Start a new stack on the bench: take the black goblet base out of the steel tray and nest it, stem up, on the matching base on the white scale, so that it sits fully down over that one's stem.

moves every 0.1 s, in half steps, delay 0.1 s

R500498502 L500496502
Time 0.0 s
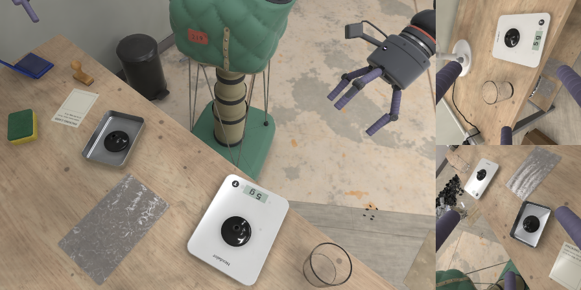C559 R398593381548561437416510446102e413511480 L555613336437566459481538590102e583509422

L490498504
L474502508
L448508514500500498500
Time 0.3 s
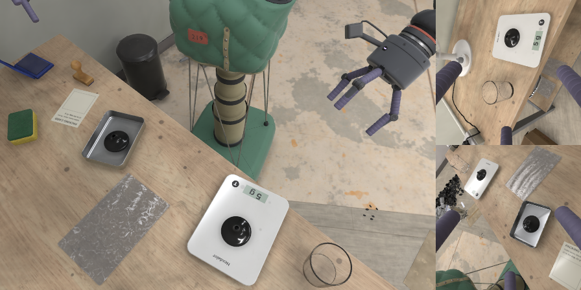C559 R398593381548561437416511446102e413511480 L554612336437566459481538590102e583509422

R500496504 L418514520502500496500
L394518528502498494500
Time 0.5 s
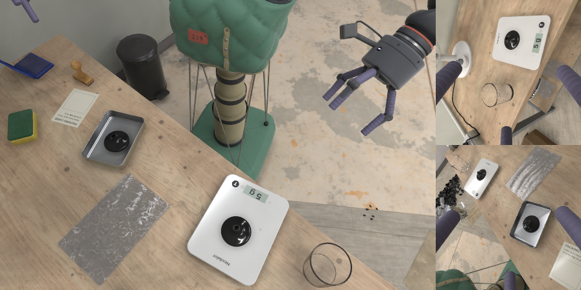C559 R398593381548561437416511446102e413511480 L550614337438566459481538590102e582509422

L376520532504498492500
L366524536504498490500
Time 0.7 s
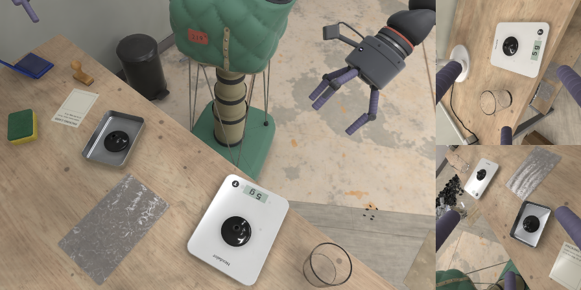C559 R398593381548561437416511446102e413511480 L544615338438567459481538591102e580509423

L362524536504498490500
L360526536506496490500
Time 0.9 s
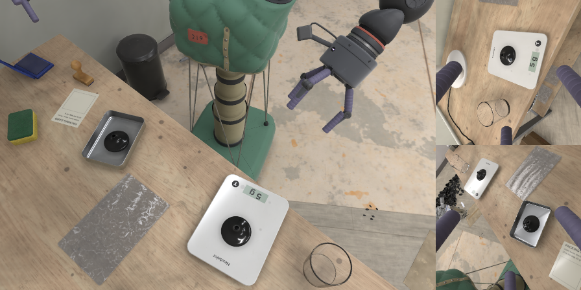C559 R398593381548561437416511446102e413511480 L533617341441569459481537591102e578508423

L360526536506496488500
L362526536508496488500
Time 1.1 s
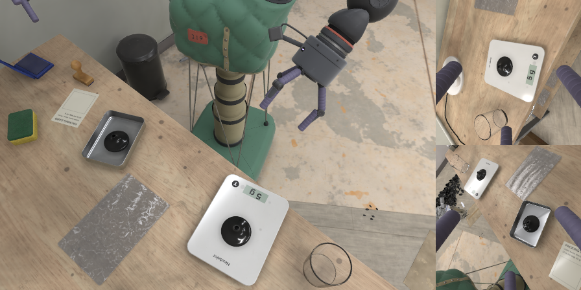C559 R398593381548561437416511446102e413511480 L520620344444572460482536591102e573509421

L362528536508498488490
L362528536508498488500
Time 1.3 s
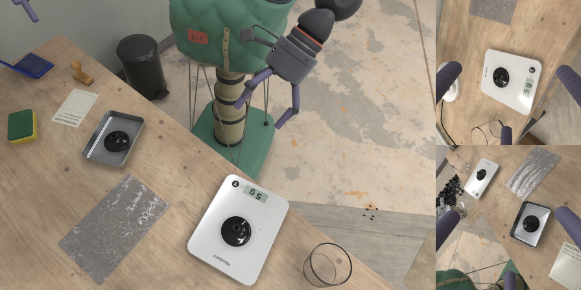C559 R398593381548561437416511446102e413511480 L509622347447575461482535592102e568510419

L362530536508498488475
L362530536508498488500
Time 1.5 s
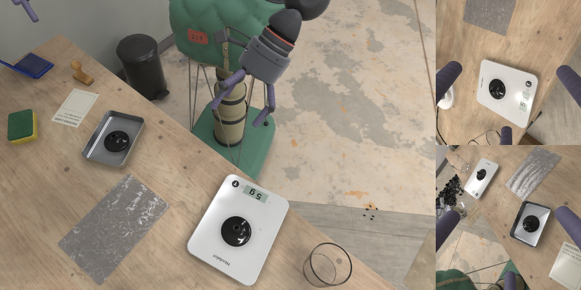C559 R398593381548561437416511446102e413511480 L500624349449577462482534592100e566511418

L362532536510498488474
L362534536510498488500
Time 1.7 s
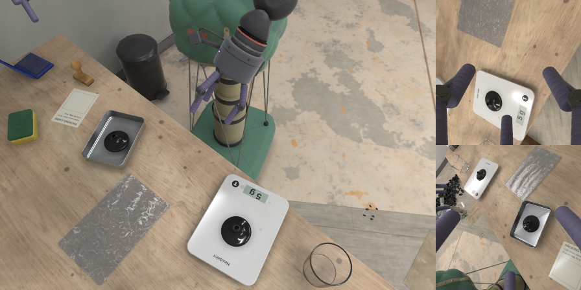C559 R398593381548561437416511446102e413511480 L489626351452580464483532593077e560512415

L364536534510496488476
L364540536512496488500
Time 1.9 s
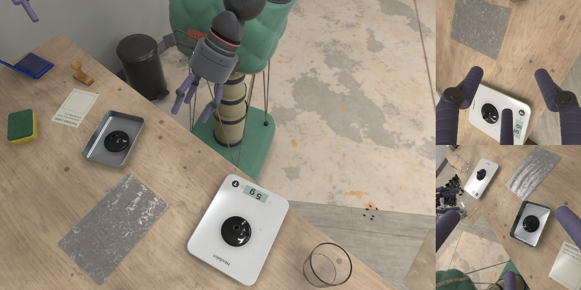C559 R398593381548561437416511446102e413511481 L478629354455583466483530594061e552513411

L366540534512496486491
L368546534512498486500
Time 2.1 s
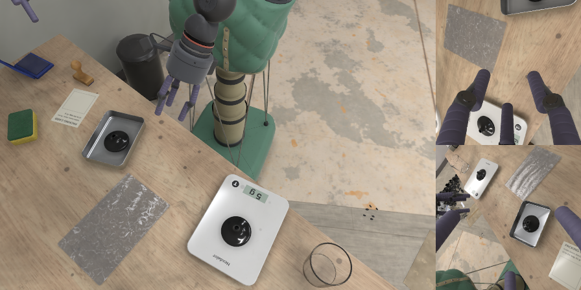C559 R398593381548561437416511446102e413511481 L465633357460586468483527595045e537516404

L368550532512498486500
L372558530514498486500
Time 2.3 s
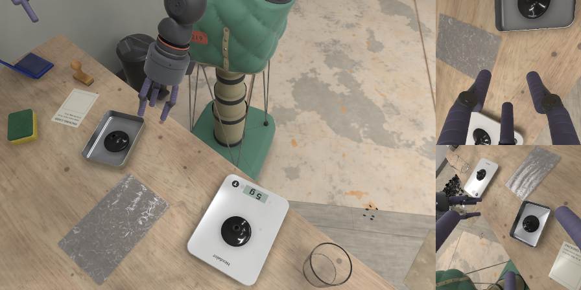C559 R397593381548561437416511446102e413511481 L457636359463588470483525595045e532516402

L376566530514498486500
L388574524512498488500
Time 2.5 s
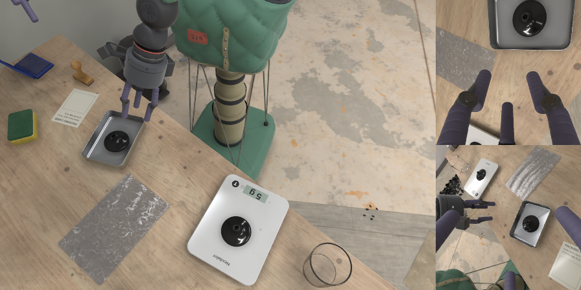C559 R397593381548561437416511446102e413511481 L444642361468591474484522596045e515522399

L404582520508498492500
L428576512
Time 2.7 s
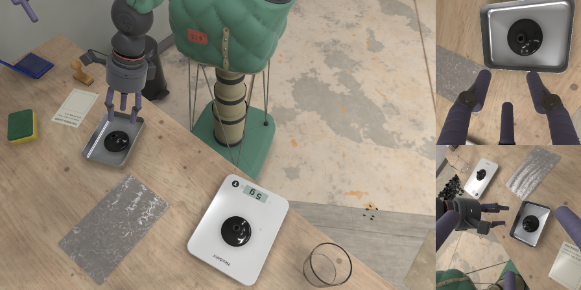C559 R397593381548561437416511446102e413511481 L437646363471593477484519597045e510525398

L456564506502500498500
L478544502
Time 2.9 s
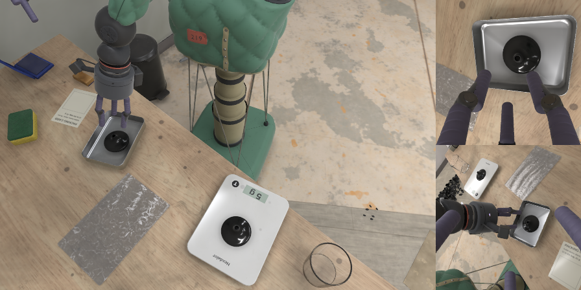C559 R397593381548561437416511446102e413511481 L430653364473594478484518597045e502531397

hold
L500508500500500502500
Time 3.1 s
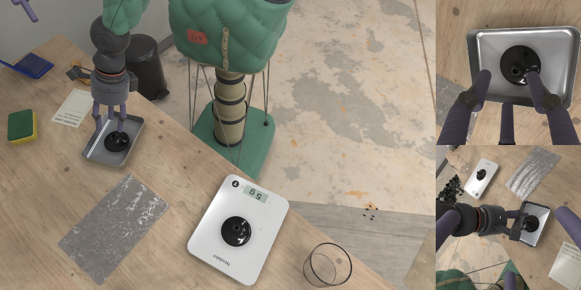C559 R397593381548561437416511446102e413511481 L427658364473594479484518597045e499535396

hold
hold
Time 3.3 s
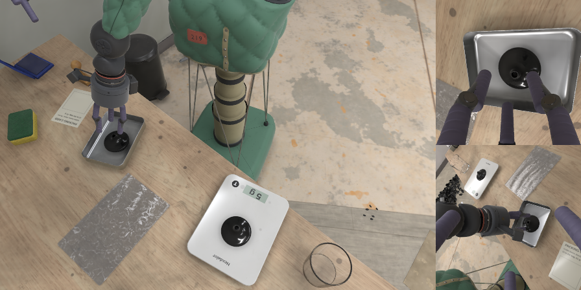C559 R398593381548561437416511446102e413511481 L426659364473594479484517597045e498536396

hold
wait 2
L506494502
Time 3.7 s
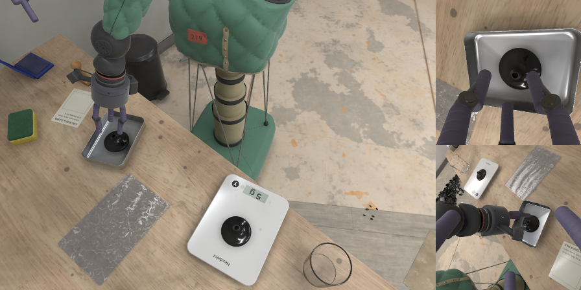C559 R397593381548561437416511446102e413511481 L426659364473594479484517597045e499536396

hold
L506494502
hold
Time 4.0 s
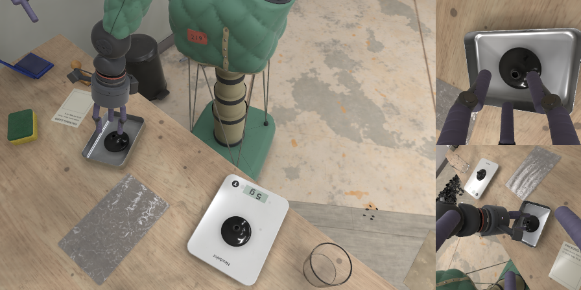C559 R397593381548561437416511446102e413511481 L427659364473594479484517597045e499536396

hold
L500508500
L496520498
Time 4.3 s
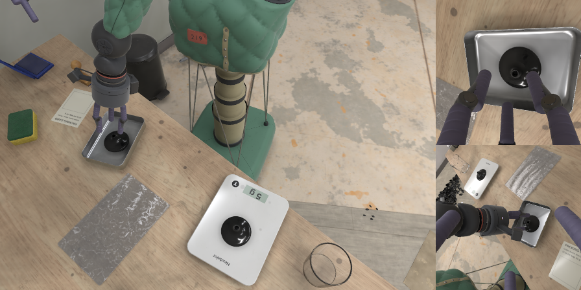C559 R397593381548561437416511446102e413511481 L427659364473594479484517597045e499536396

L496532498
L496536498
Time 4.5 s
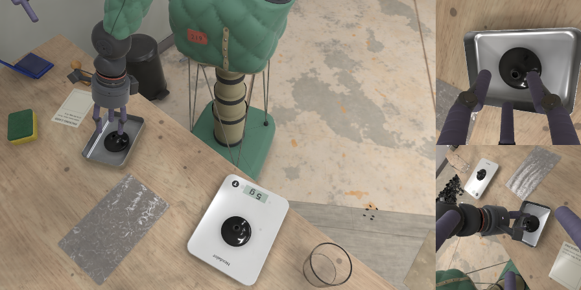C559 R397593382548561437416511446102e413511481 L426660364473594479484517597045e498537396

L500534500
L502530500500500500465
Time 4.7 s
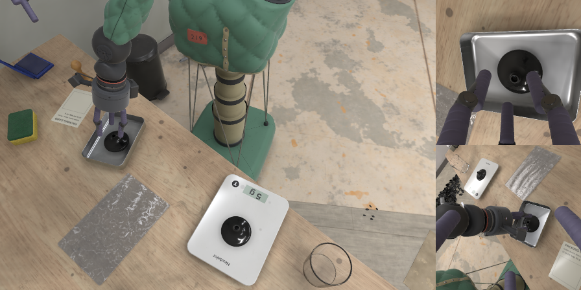C559 R397593381548561437416511446102e413511481 L426663364473594479484517597045e497539395

L504524502
L502520502
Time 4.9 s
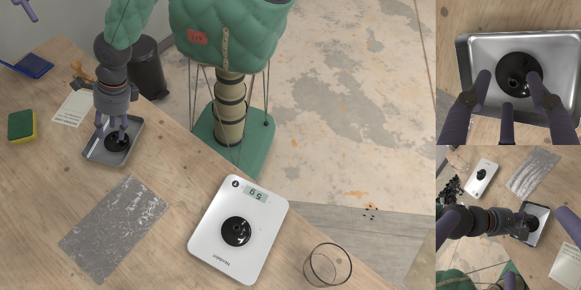C559 R397593381548561437416511446102e413511481 L426666364473594479484517597045e496541394

hold
hold
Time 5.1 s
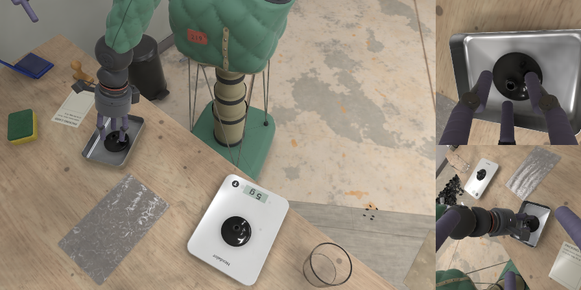C559 R397593381548561437416511446102e413511481 L426668364473594479484517597034e496543394

hold
hold
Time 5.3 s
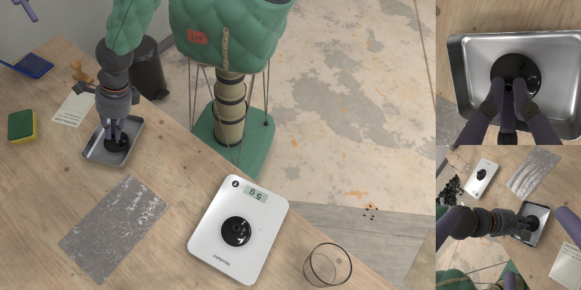C559 R397593381548561437416511446102e413511481 L426669364473594479484517597012e495544394

L504482502
L504464500
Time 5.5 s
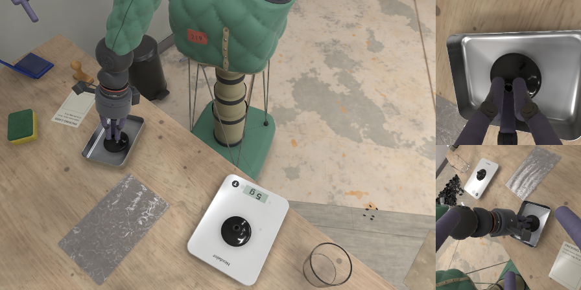C559 R397593381548561437416511446102e413511481 L426668364473594479484517597012e496543394

L510434494
L522412486500498502500
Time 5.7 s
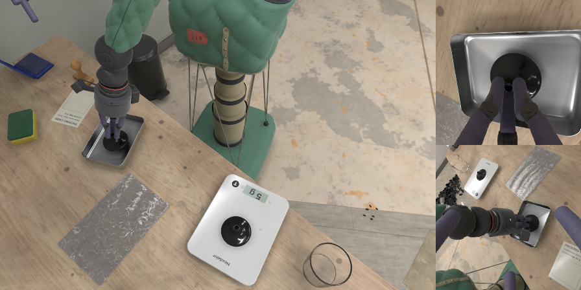C559 R397593381548561437416511446102e413511481 L426665363473594479484517597012e497540394

L548408468500492500500
L574416448500486500500
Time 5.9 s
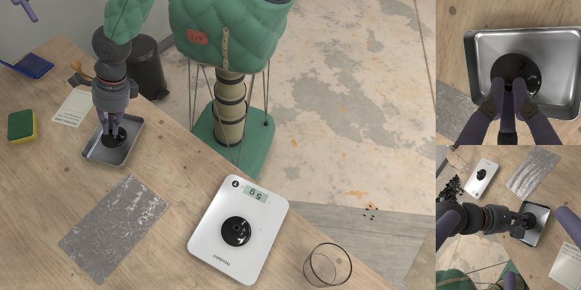C559 R397593381548561437416511446102e413511481 L427659362472594479484517597012e498538395

L596440430500480500500
L608458420500474500500
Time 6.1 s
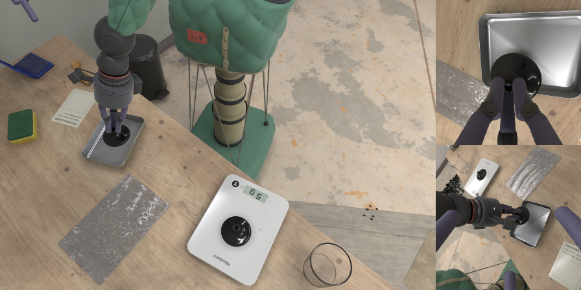C559 R397593382548561437416511446102e413511481 L433653358473594477480517596012e503533395

L614476414500470500500
L616484414500470500500
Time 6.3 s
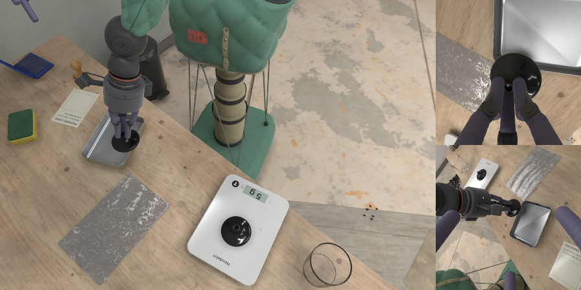C559 R398593381548561437416511446102e413511481 L441650352475594476473517595012e510530393

L616492414500468500500
L618494414500468500500
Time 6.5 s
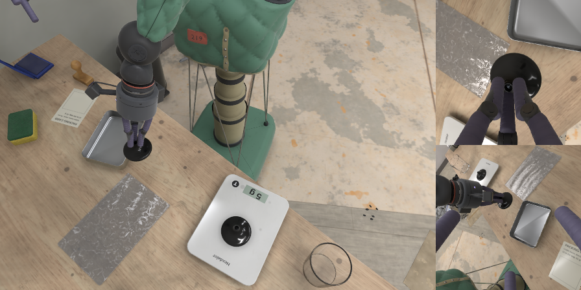C559 R397593381548561437416511446102e413511481 L450649345477594474465517592012e516528391

L618496412500468500500
L618496412498468498500
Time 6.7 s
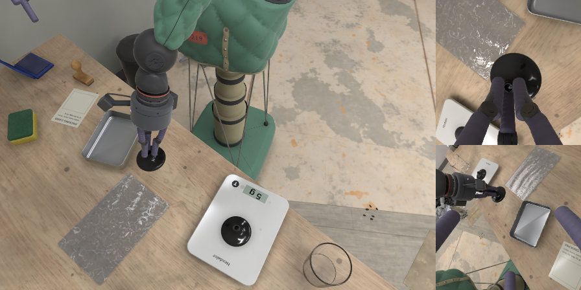C559 R397593381548561437416511446102e413511481 L461649336480594472456517588012e524528388

L618496412498468498500
L616496412498468500500
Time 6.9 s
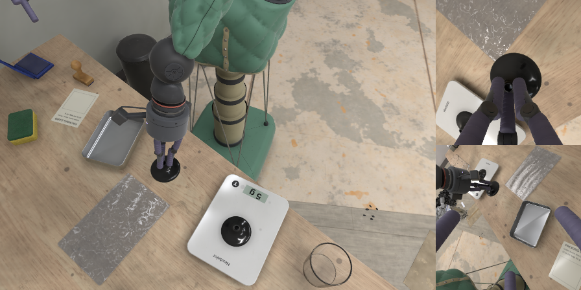C559 R397593381548561437416511446102e413511481 L470649329482594470448517584012e529529386

L618498412500470500500
L618500412500470500500
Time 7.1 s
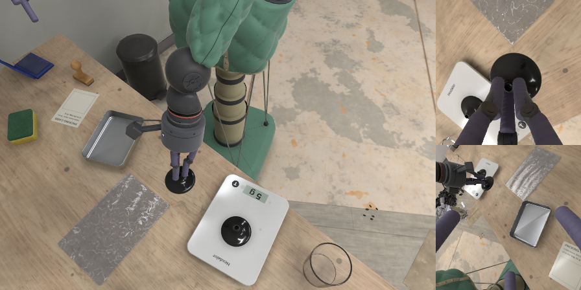C559 R397593381548561437416511446102e413511481 L477649324484594469443517580012e532529385

L618502412500472500500
L616506416500474500500
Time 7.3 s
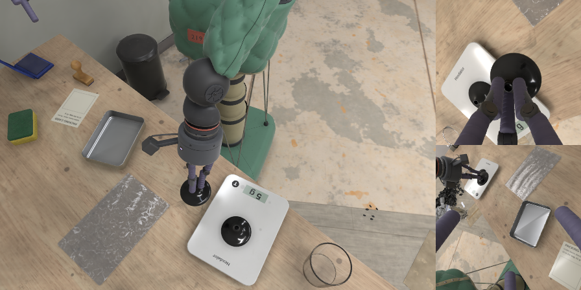C559 R398593381548561437416511446102e413511481 L486649316487594468437517575012e536530383

L608512420498480500500
L596518430498486498500
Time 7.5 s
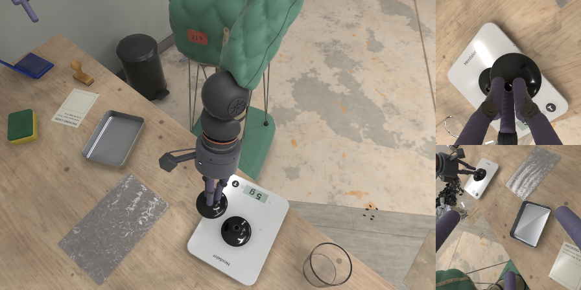C559 R398593381548561437416511446102e413511481 L497650308489594467431517570012e543533380

L572526448
L548528466
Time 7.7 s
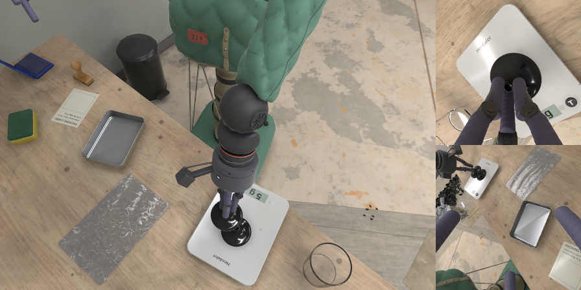C559 R398593381548561437416511446102e413511481 L502651304490594466429517568012e544534379

L526520482500498500500
hold
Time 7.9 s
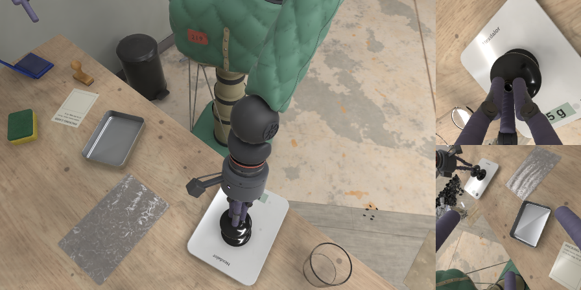C559 R398593381548561437416511446102e413511481 L506654301491594466428517568012e546537377

hold
hold
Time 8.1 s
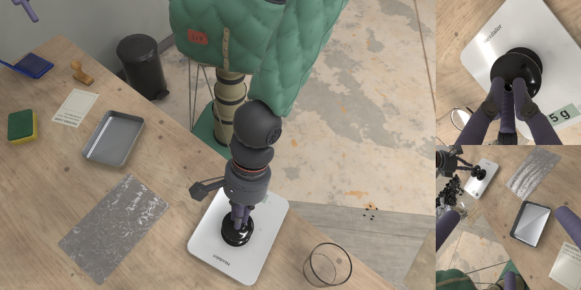C559 R398593381548561437416511446102e413511481 L507655301491594466428517567012e546538376

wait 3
L500498504
L498498504
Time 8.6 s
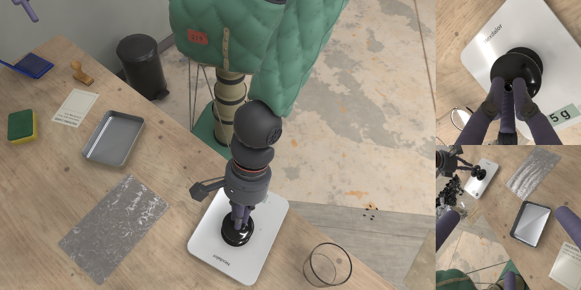C559 R398593381548561437416511446102e413511481 L507655300491594466428517567012e546538376

hold
hold
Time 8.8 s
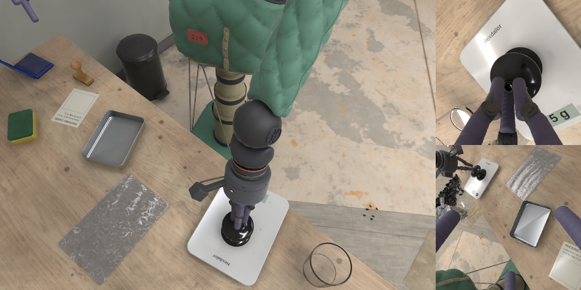C559 R398593381548561437416511446102e413511481 L507655301491594466428517567012e546538376

hold
L500510500
L500522498
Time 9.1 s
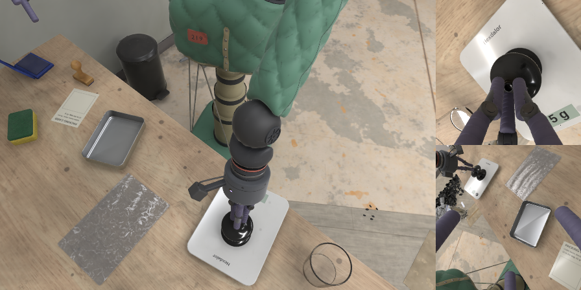C559 R398593381548561437416511446102e413511481 L506655301491594466428517567012e546538376

L500532498
L500534498
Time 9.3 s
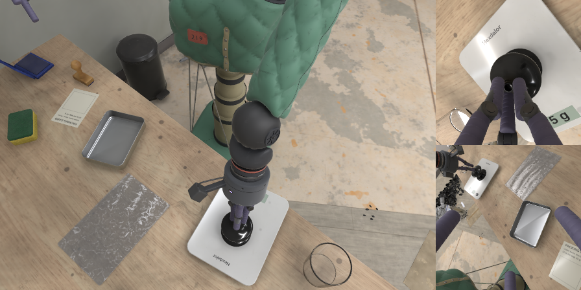C559 R398593381548561437416511446102e413511481 L506656300491594466428517567012e546539376

L500530500
L500524500
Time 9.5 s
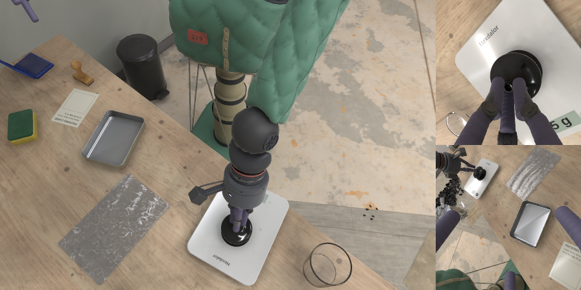C559 R398593381548561437416511446102e413511481 L506660300491594466428517567012e545542374

L500520502
L500514502
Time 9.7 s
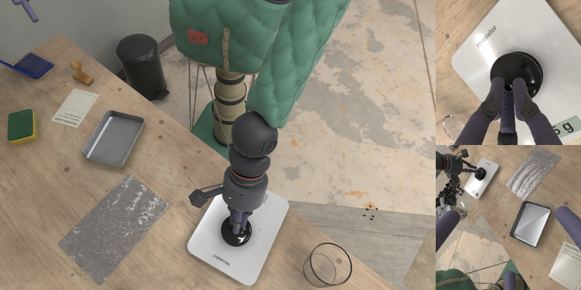C559 R398593381548561437416511446102e413511481 L506662300491594466428517567012e545543374

L502508502
hold
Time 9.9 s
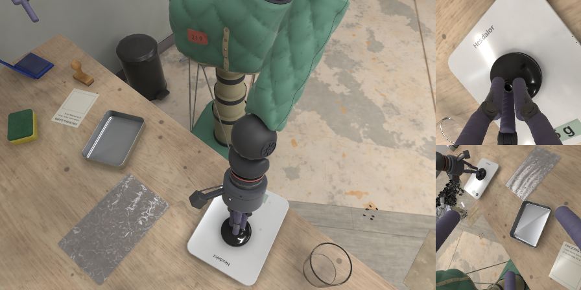C559 R398593381548561437416511446102e413511481 L506663300491594466428517567012e545544373

hold
L502498502
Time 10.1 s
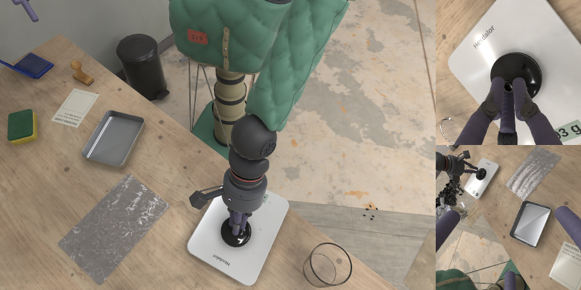C559 R398593382548561437416511446102e413511481 L506663300491594466428517567012e545544373

hold
hold
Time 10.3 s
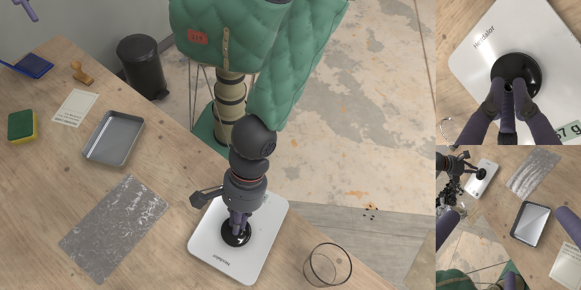C559 R398593381548561437416511446102e413511481 L506663300491594466428517567012e545544373

hold
hold
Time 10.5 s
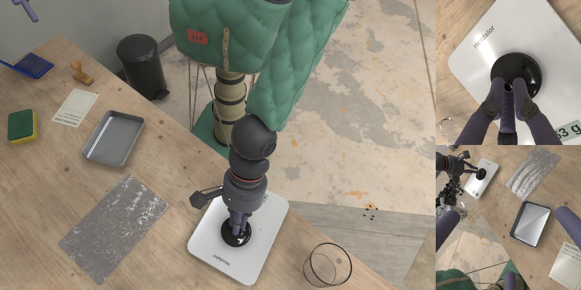C559 R398593381548561437416511446102e413511481 L506663300491594466428517567012e545544373

hold
hold
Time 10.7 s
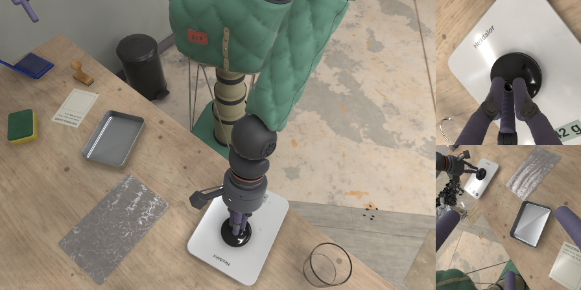C559 R398593381548561437416511446102e413511481 L506663300491594466428517567012e545544373

hold
L502496502500500500518
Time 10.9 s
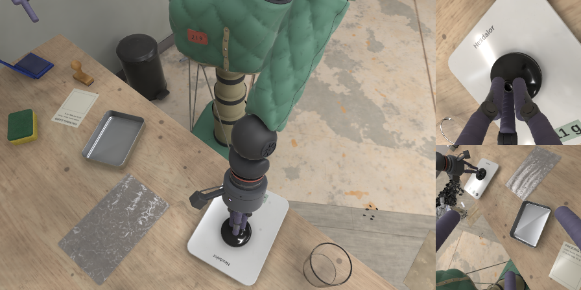C559 R398593381548561437416511446102e413511481 L506663300491594466428517567012e545544373

hold
hold
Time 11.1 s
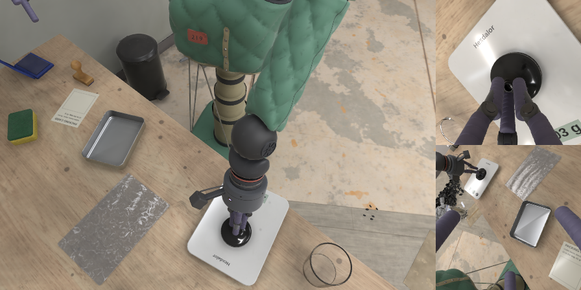C559 R398593381548561437416511446102e413511481 L506663300491594466428517567012e545544373

hold
L500496502500500500540
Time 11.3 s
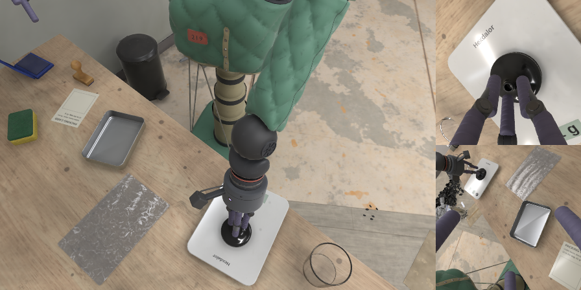C559 R398593381548561437416511446102e413511481 L506663300491594466428517567030e545544373

L500488502500500500540
L500474504500500500540
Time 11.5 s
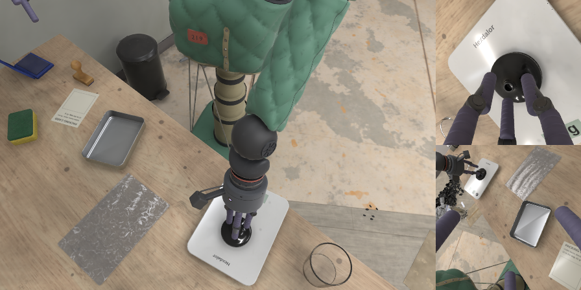C559 R398593381548561437416511446102e413511481 L506663300491594466428517567038e545544373

L502446506500500500540
L504414512500500500529
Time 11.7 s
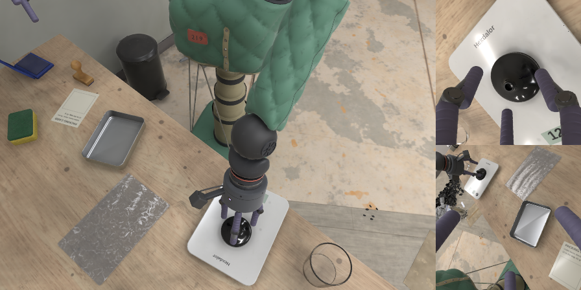C559 R398593381548561437416511446102e413511481 L506662300491594466428517567073e545543374

L506392520
L508380526
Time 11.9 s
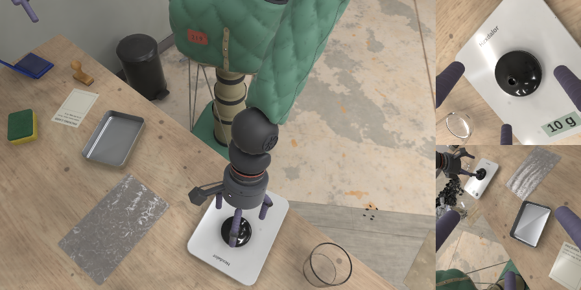C559 R398593381548561437416511446102e413511481 L506655301491594466428517567102e546537377

L508392528
L508412524
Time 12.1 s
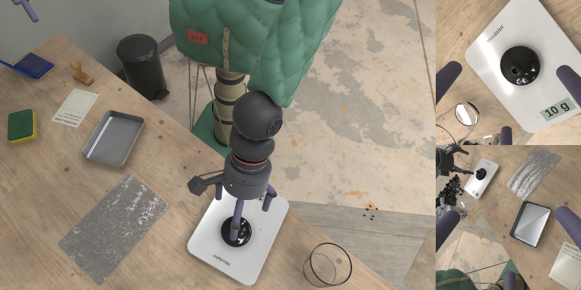C559 R398593381548561437416511446102e413511481 L507648302491594466428518567102e547533379

L506444518
L504470510
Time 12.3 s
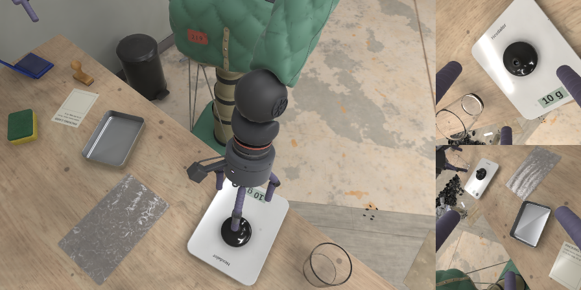C559 R398593382548561437416511446102e413511481 L507640304491594466428518567102e549528383

hold
hold
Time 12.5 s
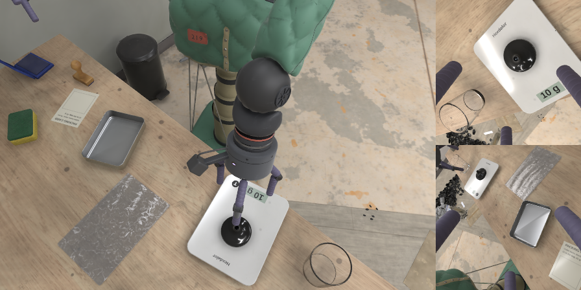C559 R398593381548561437416511446102e413511481 L507637305491594466428517567102e549526385

hold
hold
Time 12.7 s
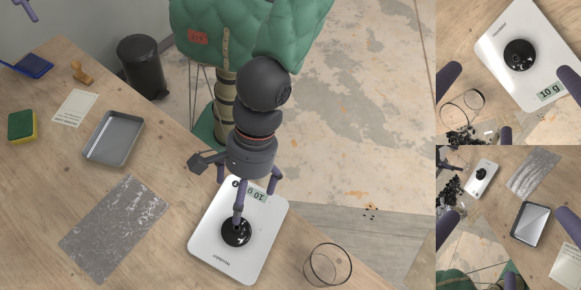C559 R398593381548561437416511446102e413511481 L507637305491594466428517567102e549526385

hold
hold
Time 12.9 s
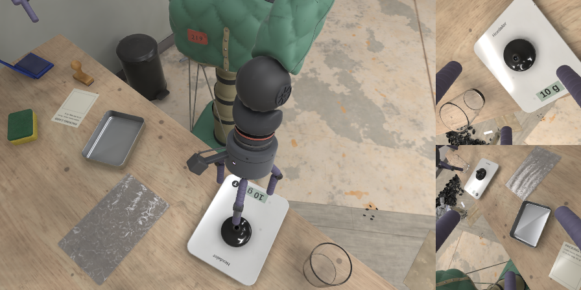C559 R398593381548561437416511446102e413511481 L507637305491594466428517567102e549526385

hold
hold
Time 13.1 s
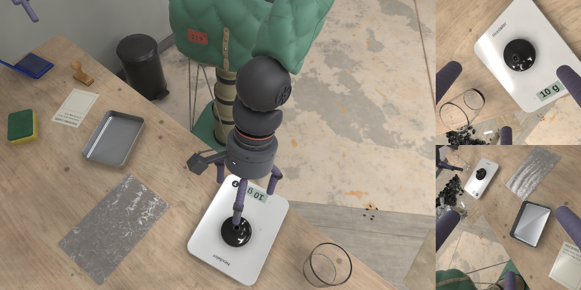C559 R398593381548561437416511446102e413511481 L507637305491594466428517567102e549526385

hold
hold
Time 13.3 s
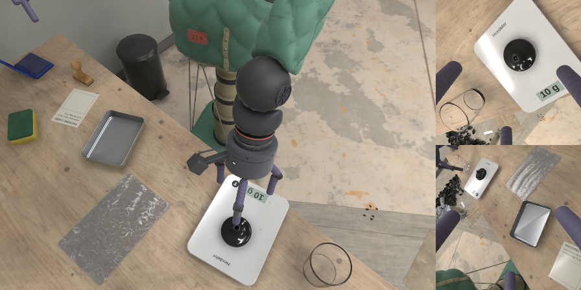C559 R398593381548561437416511446102e413511481 L507637305491594466428517567102e549526385

done
